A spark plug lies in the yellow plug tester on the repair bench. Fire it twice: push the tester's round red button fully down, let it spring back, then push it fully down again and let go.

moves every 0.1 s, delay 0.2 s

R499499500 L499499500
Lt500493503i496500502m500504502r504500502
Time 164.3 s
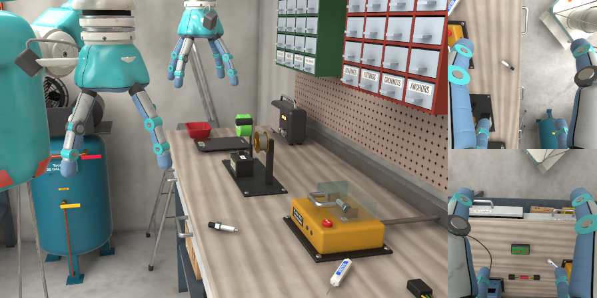C517 R469539374501600501552499586126t500427623i572500623m500572623r428500623e418498324 L490530458500600499449499414126t500573623i573500623m500427623r427500623e451472519

Lt500469509i483500506m500517506r517500506
Lt500441506i464500509m500536509r536500509
Lt500423491i454500506m500546506r546500506
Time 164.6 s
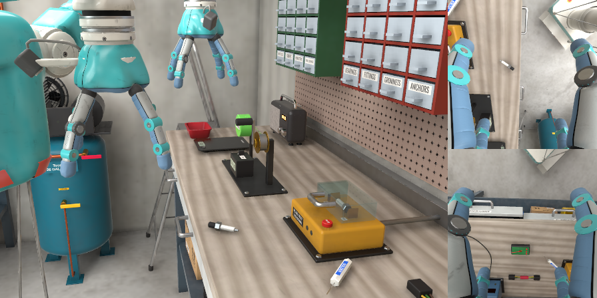C517 R469539374501600501552499586126t500427623i572500623m500572623r428500623e418498324 L490530457500600499449499414126t500569625i571500624m500429624r429500624e451472519

Lt500433480i458500502m500542502r542500502
Li473500499m500527499r527500499
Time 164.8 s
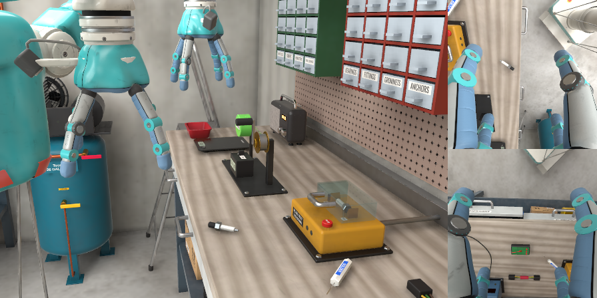C517 R469539374501600501552499586126t500427623i572500623m500572623r428500623e418498324 L490530457500600499449499414091t500545632i559500628m500441628r441500628e451472519

Li493500500m500507500r507500500
Lt500496497i497500499m500503499r503500499
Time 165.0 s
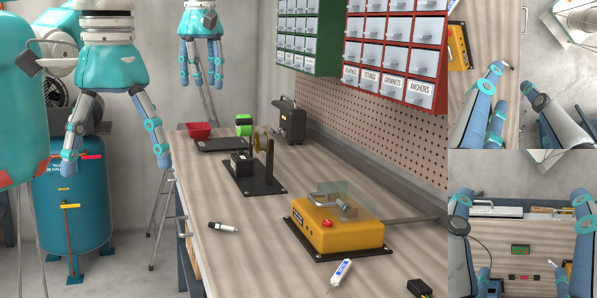C517 R469539374501600501552499586126t500427623i572500623m500572623r428500623e418498324 L490530457500600499449499414001t500488619i527500632m500473632r473500632e451472519

Lt500500499i494500493m500510492r506500493
Lt500510505i493500477m500510477r507500477
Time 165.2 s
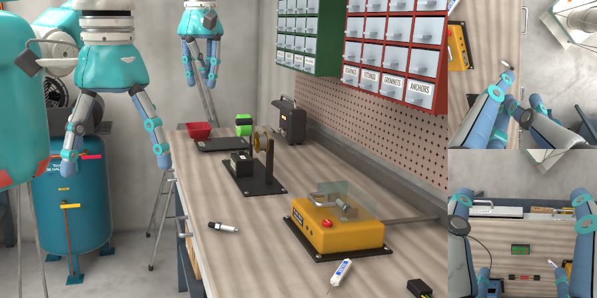C517 R469539374501600501552499586126t500427623i572500623m500572623r428500623e418498324 L490530457500600499449499414000t500482615i522500631m500475632r478500631e451472519

Lt500514507i498500465m500507464r502500465
Lt500514507i505500468m500501465r495500468
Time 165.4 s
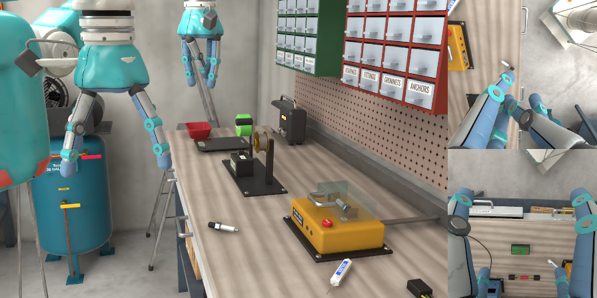C517 R469539374501600501552499586126t500427623i572500623m500572623r428500623e418498324 L490530457500600499449499414000t500482615i519500630m500478631r481500630e451472519

Li507500482m500503476r493500482
Lt500506502i505500494m500498489r495500494
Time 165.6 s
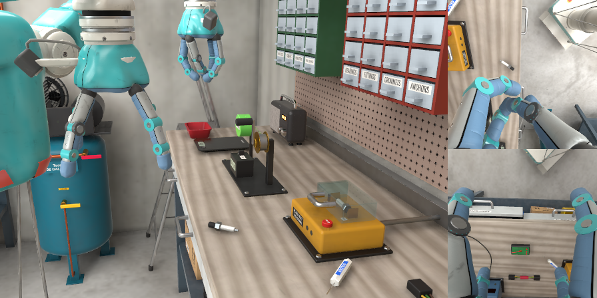C517 R469539374501600501552499586126t500427623i572500623m500572623r428500623e418498324 L490530457500600499449499414000t500485615i511500611m500478619r489500611e451472519

Lt500505502i503500498m500498496r497500498
Li502500497r498500497
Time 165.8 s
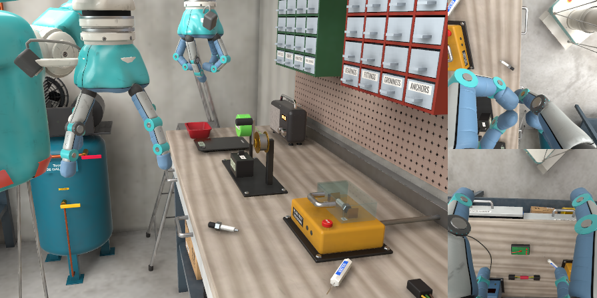C517 R469539374501600501552499586126t500427623i572500623m500572623r428500623e418498324 L490530457500600499449499414000t500495621i516500594m500483595r484500594e451472519

L501498501t500502501
L506498504499501499500i501500499r499500499
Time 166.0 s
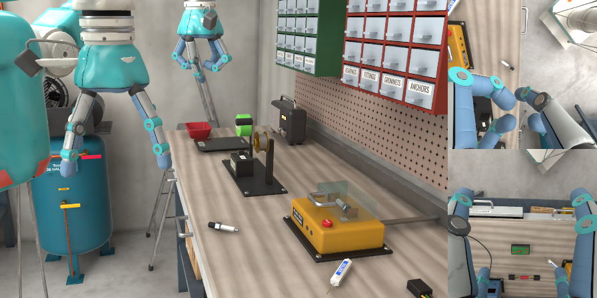C517 R469539374501600501552499586126t500427623i572500623m500572623r428500623e418498324 L490530457500600499449499414003t500498622i518500593m500481592r482500593e451472519

L514499509498502497500
L523501514496503495500e502515511
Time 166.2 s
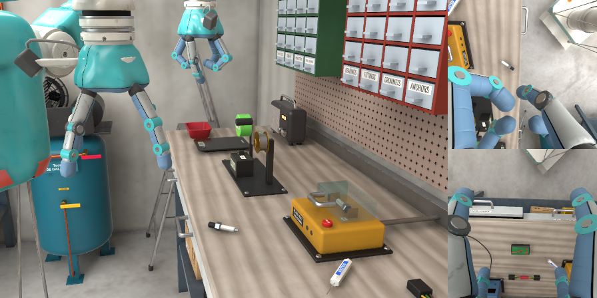C517 R469539374501600501552499586126t500427623i572500623m500572623r428500623e418498324 L490530458500600499449499414006t500500623i519500591m500481591r481500591e451471518

L532503520495504494500e502519514
L539506526496505493500e505526515
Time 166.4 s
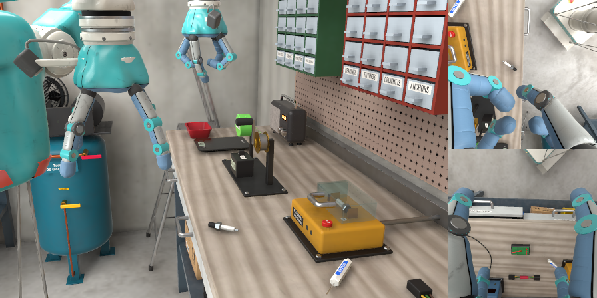C517 R469539374501600501552499586126t500427623i572500623m500572623r428500623e418498324 L493530459502600498448499415006t500500623i519500591m500481591r481500591e452474520

L544512531497507492500e508532515
L548521534498508492500e511537513
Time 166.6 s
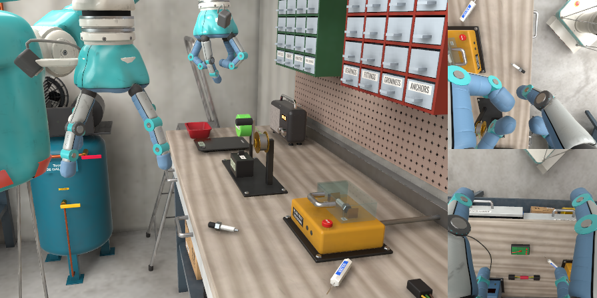C517 R469539374501600501552499586126t500427623i572500623m500572623r428500623e418498324 L500531463506600494445498416006t500500623i519500591m500481591r481500591e452478523

L549530534500510493500e515542509
L548540532503513494500e519546504
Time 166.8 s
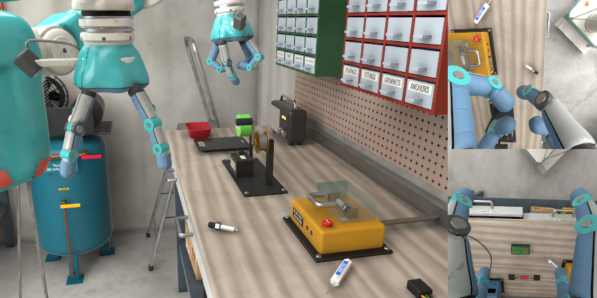C517 R469539374501600501552499586126t500427623i572500623m500572623r428500623e418498324 L510534469511599491441499419006t500500623i519500591m500481591r481500591e454484526

L546548526506516495500e524546496
L543556519510518497500e527545488
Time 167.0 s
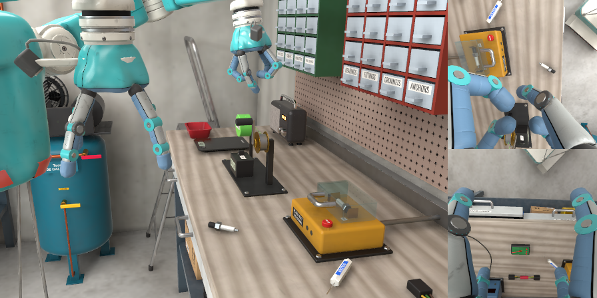C517 R469539374501600501552499586126t500427623i572500623m500572623r428500623e418498324 L520540477515598490435502424006t500500623i519500591m500481591r481500591e457493528

L538560510513521499500e529543480
L533559500515524500500e529539474
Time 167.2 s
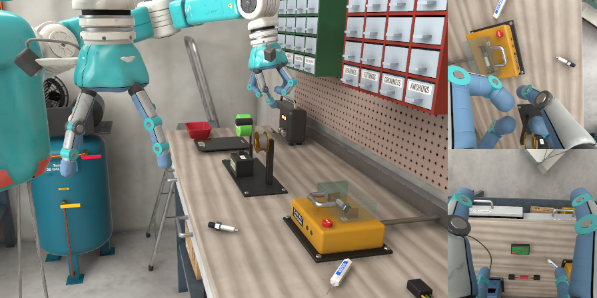C517 R469539374501600501552499586126t500427623i572500623m500572623r428500623e418498324 L531551482517598491427507432006t500500623i519500591m500481591r481500591e462504528

L529554491517527501500e527535469
R499498501 L526547485519528501500e527529464
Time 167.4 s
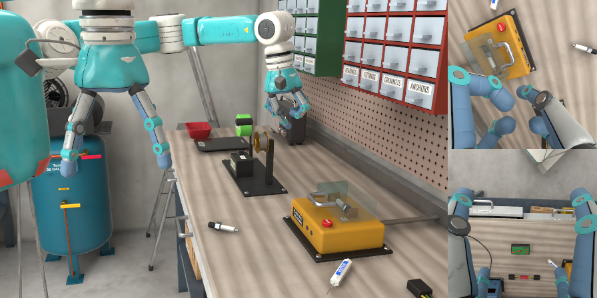C517 R469539374501600501552499586126t500427623i572500623m500572623r428500623e418498324 L541567484517599500415514450006t500500623i519500591m500481591r481500591e471517521

L523539481520528501500e524523462
L521529479519527501500e521518462
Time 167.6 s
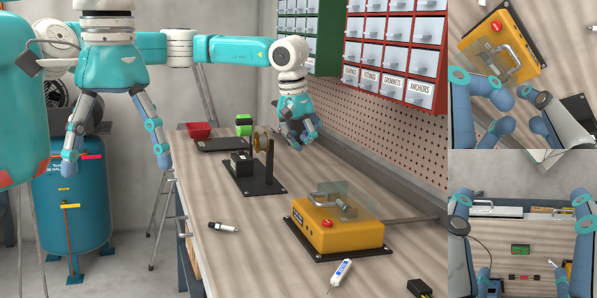C517 R470539374501600501552499586126t500427623i572500623m500572623r428500623e418498324 L546576483516598506408518465006t500500623i519500591m500481591r481500591e474521517

L518519479518524501500e518511464
L515512480517521500500e514508468
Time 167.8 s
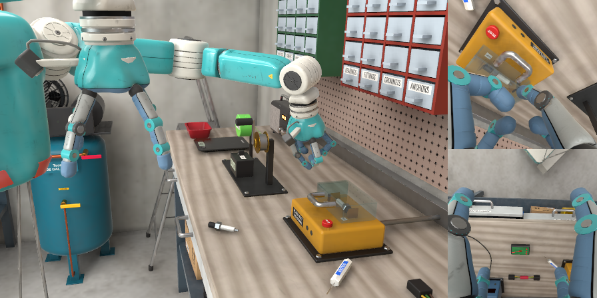C517 R470539374501600501552499586126t500427623i572500623m500572623r428500623e418498324 L552587478519596520402520494006t500500623i519500591m500481591r481500591e482528505

L513505483514517500500e511504473
L509502488511513500500
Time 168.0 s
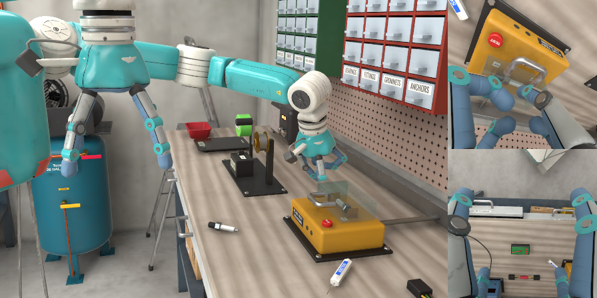C517 R470539374501600501552499586126t500427623i572500623m500572623r428500623e418498324 L556591473522593529403519513006t500500623i519500591m500481591r481500591e485529497

L505500493507508500500
L502499497
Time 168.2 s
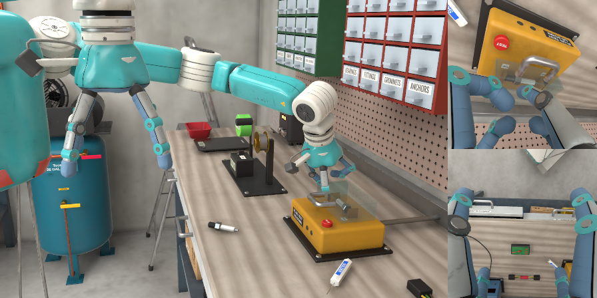C517 R470539374501600501552499586126t500427623i572500623m500572623r428500623e418498324 L559592470526590535405517527006t500500623i519500591m500481591r481500591e487530493

hold
hold
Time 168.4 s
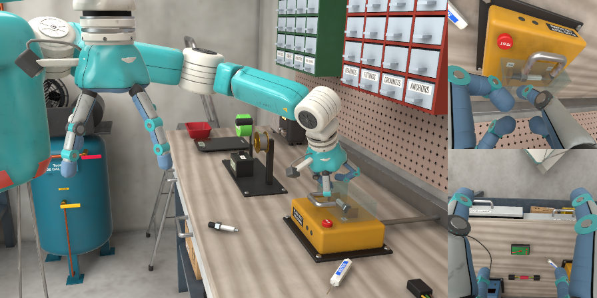C517 R470539374501600501552499586126t500427623i572500623m500572623r428500623e418498324 L560592468528588538407516532006t500500623i519500591m500481591r481500591e488530491

hold
hold
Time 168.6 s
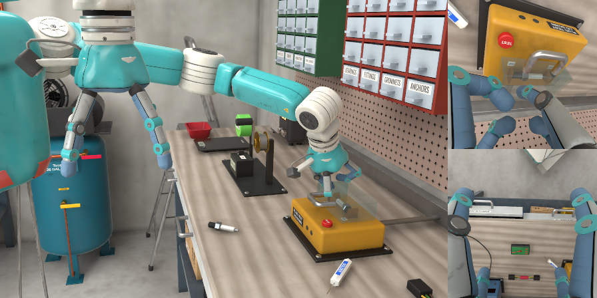C517 R469539374501600501552499586126t500427623i572500623m500572623r428500623e418498324 L560592468528588538407516532006t500500623i519500591m500481591r481500591e488530491

L498498500
L498497501
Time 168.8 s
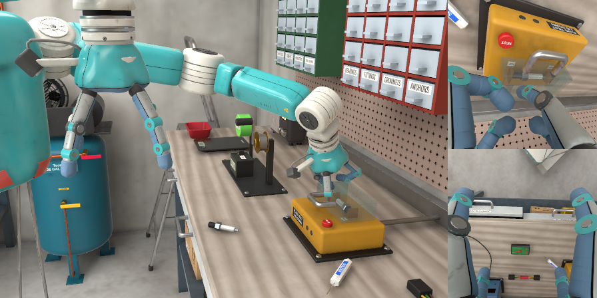C517 R470539374501600501552499586126t500427623i572500623m500572623r428500623e418498324 L560592468528588538407516532006t500500623i519500591m500481591r481500591e488530491

hold
hold
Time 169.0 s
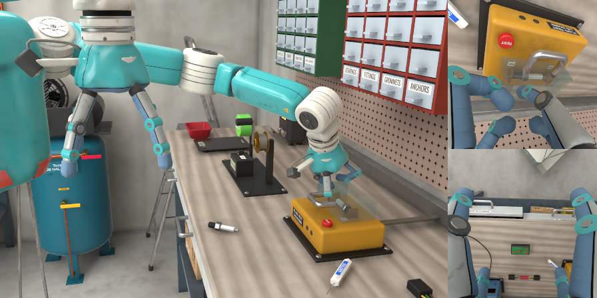C517 R470539374501600501552499586126t500427623i572500623m500572623r428500623e418498324 L560592468528588538407516532006t500500623i519500591m500481591r481500591e488530491

L498505499
L498512497
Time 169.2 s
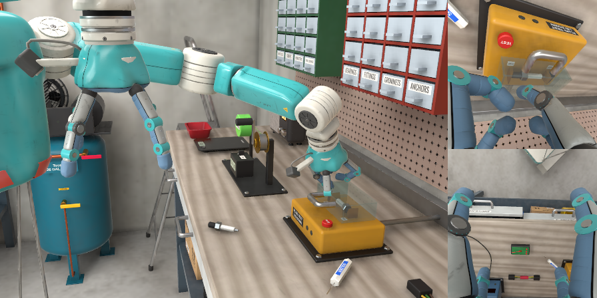C517 R469539374501600501552499586126t500427623i572500623m500572623r428500623e418498324 L560591468528588538407516532006t500500623i519500591m500481591r481500591e488530492

L498519495
L498523495
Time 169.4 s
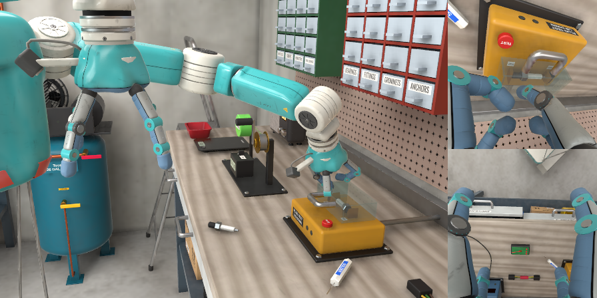C517 R469539374501600501552499586126t500427623i572500623m500572623r428500623e418498324 L560592468528588538407516532006t500500623i519500591m500481591r481500591e488530492

L498525496
L498524497
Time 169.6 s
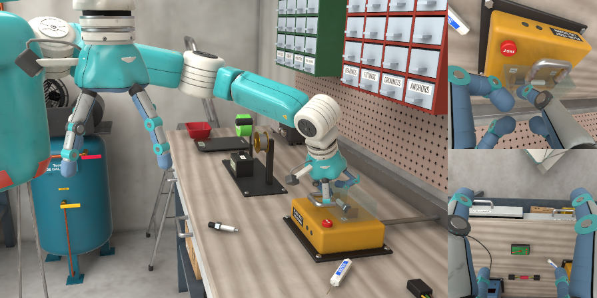C517 R469539374501600501552499586126t500427623i572500623m500572623r428500623e418498324 L560597467528588538407516532006t500500623i519500591m500481591r481500591e488532490

L498521498
L499517499
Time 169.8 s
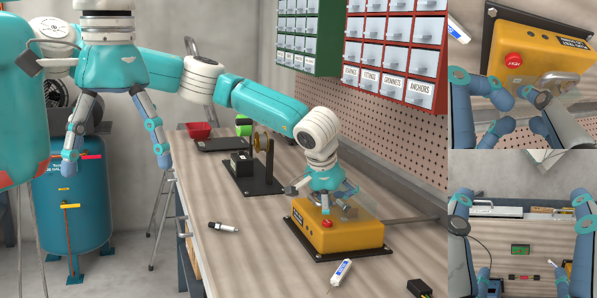C517 R470539374501600501552499586126t500427623i572500623m500572623r428500623e418498324 L559604466528588538406516532006t500500623i519500591m500481591r481500591e488537487

L499513500
L499510501
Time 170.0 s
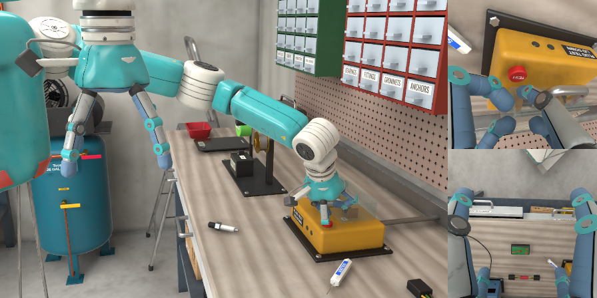C517 R470539374501600501552499586126t500427623i572500623m500572623r428500623e418498324 L559608465528588538406516532006t500500623i519500591m500481591r481500591e487539485

L499510500500501500500
L500510500t500503502
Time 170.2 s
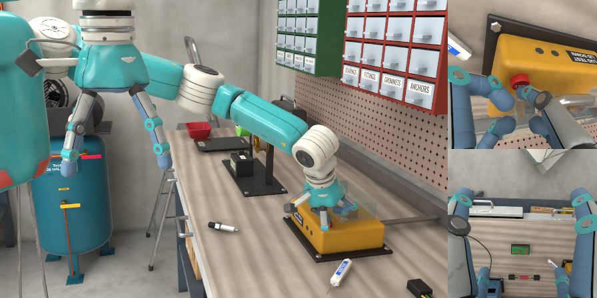C517 R469539374501600501552499586126t500427623i572500623m500572623r428500623e418498324 L559610465528588538406516532005t500499622i519500591m500481591r481500591e487539485

L500509500
hold
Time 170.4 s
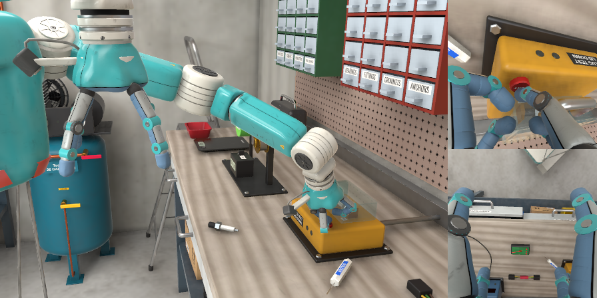C517 R469539374501600501552499586126t500427623i572500623m500572623r428500623e418498324 L559611465529588538407516532001t500495620i519500591m500481591r481500591e487540484

Lt500507505
Lt500508505
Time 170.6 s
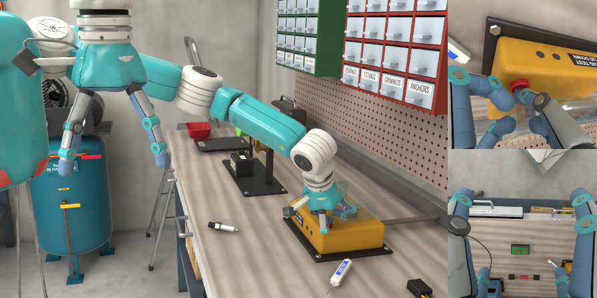C517 R469539374501600501552499586126t500427623i572500623m500572623r428500623e418498324 L559612466529588538407517532000t500494619i519500591m500481591r481500591e487540484

Lt500509506
L500502500t500510506
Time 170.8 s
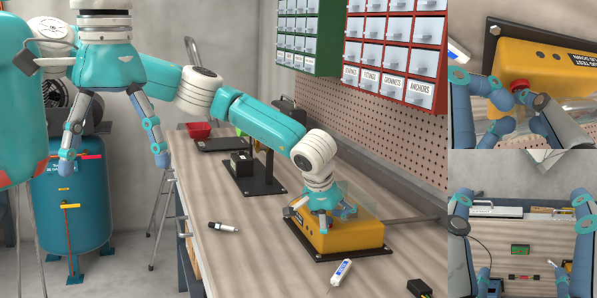C517 R469539374501600501552499586126t500427623i572500623m500572623r428500623e418498324 L559612466529588538407517532000t500494619i519500591m500481591r481500591e487540484

L500497500t500512507
L499491500t500512507
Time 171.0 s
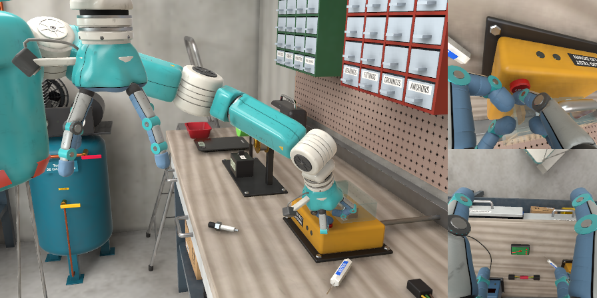C517 R469539374501600501552499586126t500427623i572500623m500572623r428500623e418498324 L559612466529588538407517532000t500493619i519500591m500481591r481500591e487540484

L498486501t500513507
L498486501t500512506
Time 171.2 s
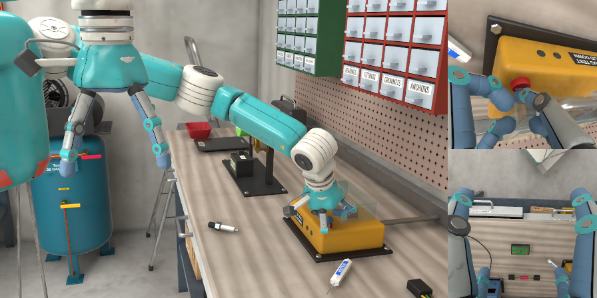C517 R469539374501600501552499586126t500427623i572500623m500572623r428500623e418498324 L559611465529588537407517533002t500496620i519500591m500481591r481500591e487540485

L499489501t500502501
L499496500t500494497
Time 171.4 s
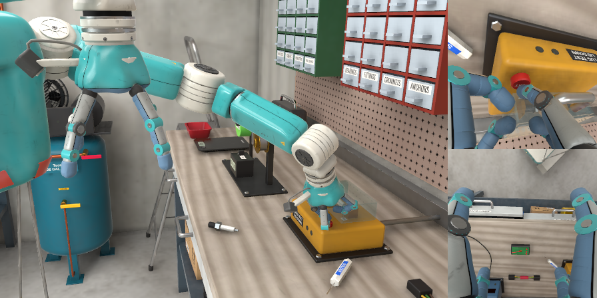C517 R470539374501600501552499586126t500427623i572500623m500572623r428500623e418498324 L559608465528588538407516532012t500506626i519500591m500481591r481500591e487538486

L500503500t500492496
L499509500
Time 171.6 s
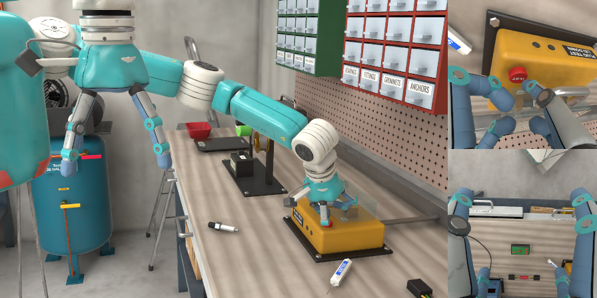C517 R469539374501600501552499586126t500427623i572500623m500572623r428500623e418498324 L559606465528588538407516533014t500508627i519500591m500481591r481500591e488537487

L499511501
L499511501
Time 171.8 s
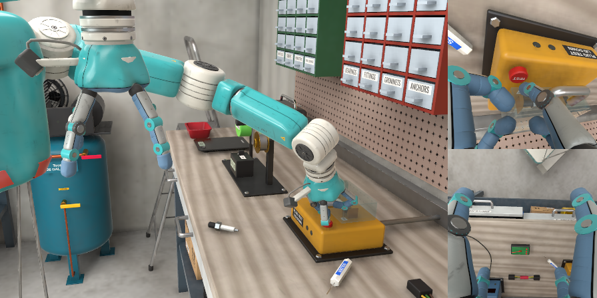C517 R470539374501600501552499586126t500427623i572500623m500572623r428500623e418498324 L559608465528588537407516532008t500502624i519500591m500481591r481500591e487538486

L499511501
L499510500
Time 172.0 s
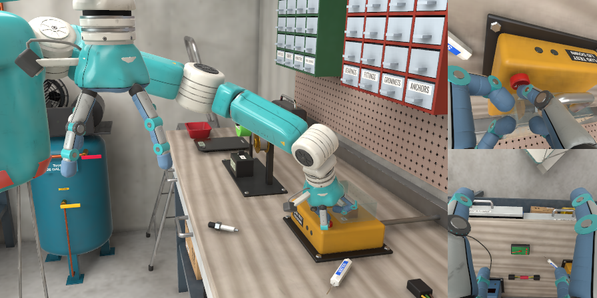C517 R469539374501600501552499586126t500427623i572500623m500572623r428500623e418498324 L559610465528588538407516532006t500500623i519500591m500481591r481500591e487539485

L500510500
hold
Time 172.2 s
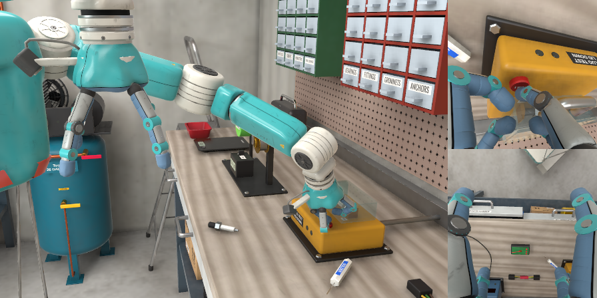C517 R469539374501600501552499586126t500427623i572500623m500572623r428500623e418498324 L559611466528588538407516532003t500497621i519500591m500481591r481500591e487540485

L500508499t500508506
Lt500510507
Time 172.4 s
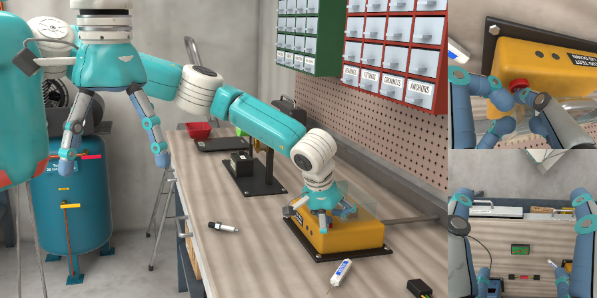C517 R469539374501600501552499586126t500427623i572500623m500572623r428500623e418498324 L559612466529588538407516532000t500494619i519500591m500481591r481500591e487540484

Lt500511507
L500506499t500510506
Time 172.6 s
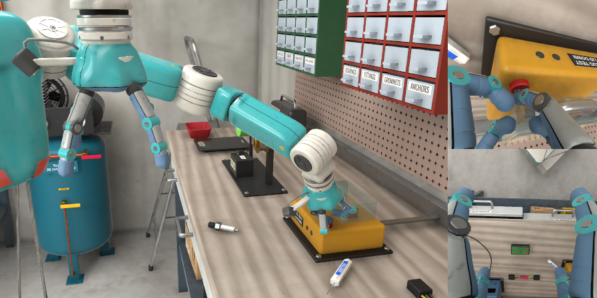C517 R469539374501600501552499586126t500427623i572500623m500572623r428500623e418498324 L559612466529588538407517532000t500493618i519500591m500481591r481500591e487540484

L500501499t500511507
L499491499t500512507
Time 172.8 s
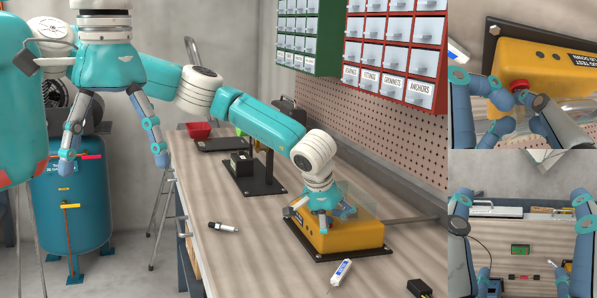C517 R469539374501600501552499586126t500427623i572500623m500572623r428500623e418498324 L559612466529588538407517532000t500493619i519500591m500481591r481500591e487540484

L496473497t500513507
L493458494t500513506
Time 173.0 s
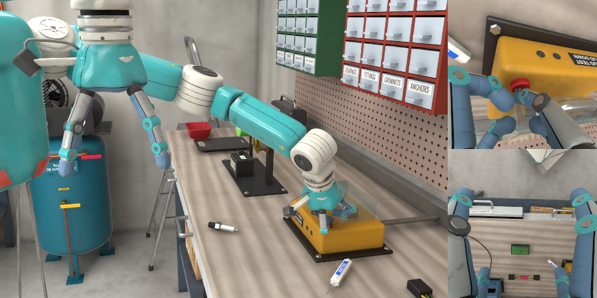C517 R469539374501600501552499586126t500427623i572500623m500572623r428500623e418498324 L559611465529588538407517532000t500494620i519500591m500481591r481500591e487540485

L492455491t500501500e501482511
L491463490t500495497
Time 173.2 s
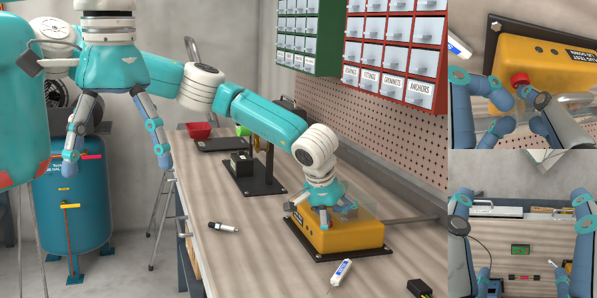C517 R470539374500600501552499586126t500427623i572500623m500572623r428500623e418498324 L559604464528588538407516533011t500505626i519500591m500481591r481500591e488534488

L493475492t500493497
L495485494
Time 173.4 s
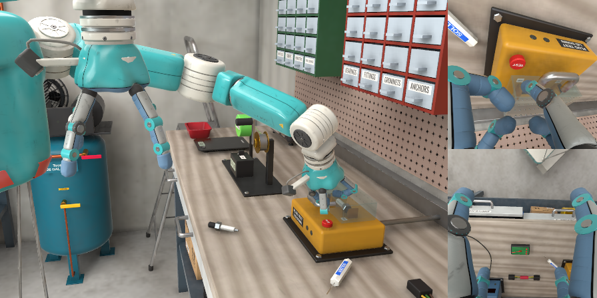C517 R469539374501600501552499586126t500427623i572500623m500572623r428500623e418498324 L557597463528588537407516533013t500507627i519500591m500481591r481500591e488533489

L497492498
hold
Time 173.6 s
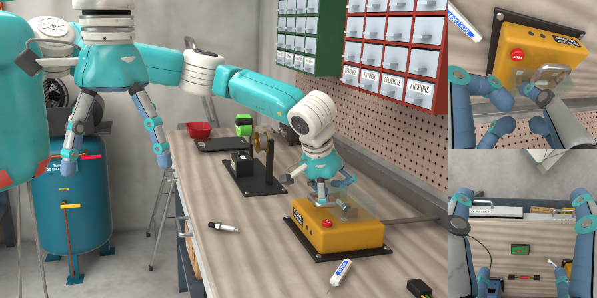C517 R469539374501600501552499586126t500427623i572500623m500572623r428500623e418498324 L556592461528588537407516533008t500502624i519500591m500481591r481500591e488530490

hold
hold
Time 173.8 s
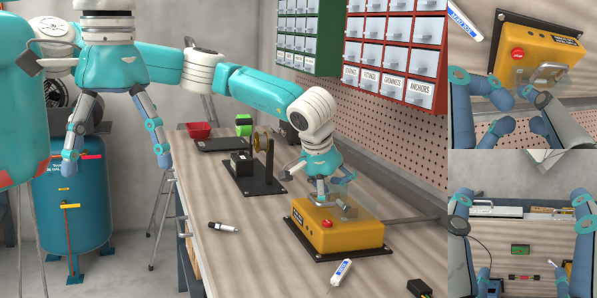C517 R470539374501600501552499586126t500427623i572500623m500572623r428500623e418498324 L555590460528588538407516532006t500500624i519500591m500481591r481500591e488530490

L499499500
hold
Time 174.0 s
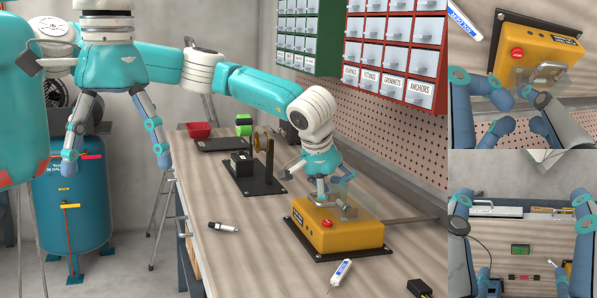C517 R469539374501600501552499586126t500427623i572500623m500572623r428500623e418498324 L555590460528588538407516532006t500500623i519500591m500481591r481500591e488530490

hold
hold
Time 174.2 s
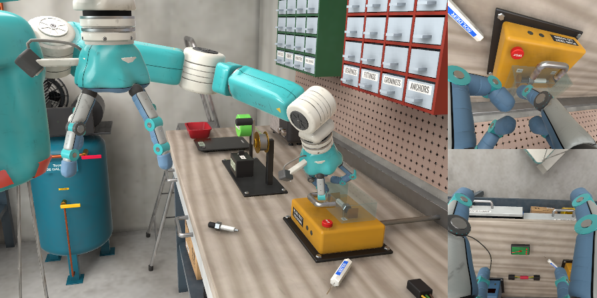C517 R470539374501600501552499586126t500427623i572500623m500572623r428500623e418498324 L555590460528588538407516532006t500500623i519500591m500481591r481500591e488530490

hold
hold
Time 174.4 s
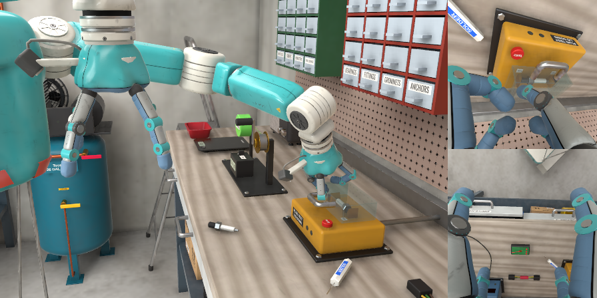C517 R469539374501600501552499586126t500427623i572500623m500572623r428500623e418498324 L555590460528588538407516532006t500500623i519500591m500481591r481500591e488530490

hold
hold
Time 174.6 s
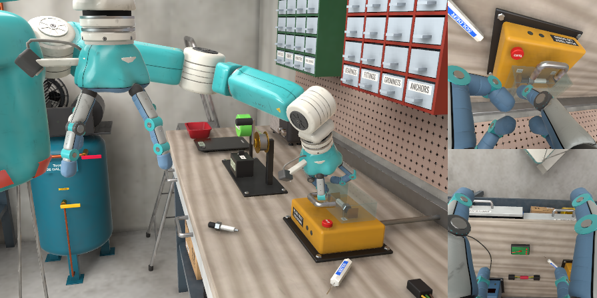C517 R470539374501600501552499586126t500427623i572500623m500572623r428500623e418498324 L555590460528588538407516532006t500500623i519500591m500481591r481500591e488530490

hold
hold
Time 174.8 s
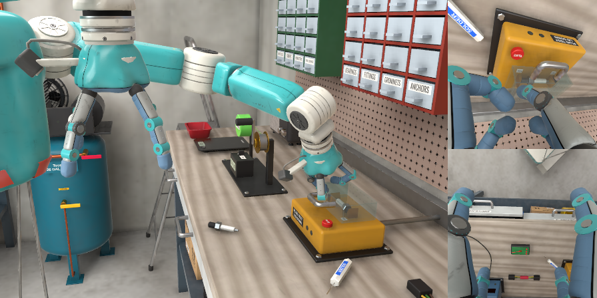C517 R470539374501600501552499586126t500427623i572500623m500572623r428500623e418498324 L555590460528588538407516532006t500500623i519500591m500481591r481500591e488530490

hold
hold
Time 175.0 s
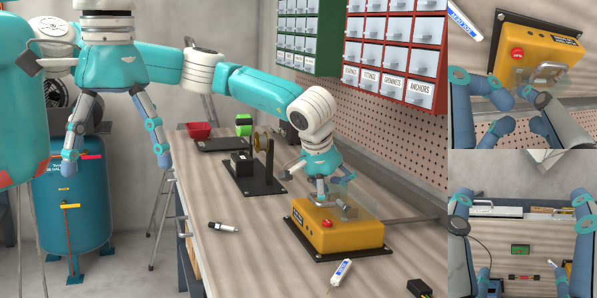C517 R470539374501600501552499586126t500427623i572500623m500572623r428500623e418498324 L555590460528588538407516532006t500500623i519500591m500481591r481500591e488530490

hold
hold
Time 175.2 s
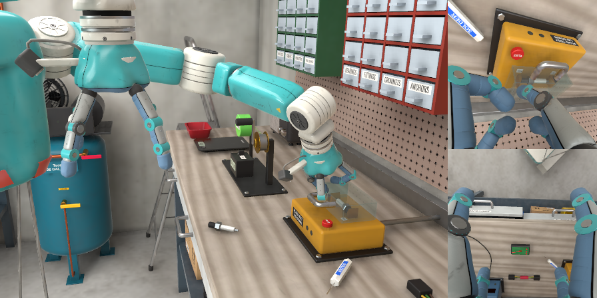C517 R470539374501600501552499586126t500427623i572500623m500572623r428500623e418498324 L555590460528588538407516532006t500500623i519500591m500481591r481500591e488530490

hold
hold
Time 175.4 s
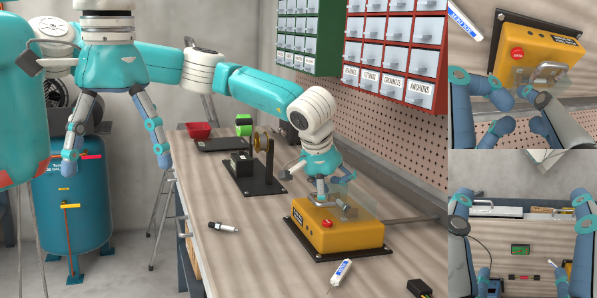C517 R470539374501600501552499586126t500427623i572500623m500572623r428500623e418498324 L555590460528588538407516532006t500500623i519500591m500481591r481500591e488530490

done
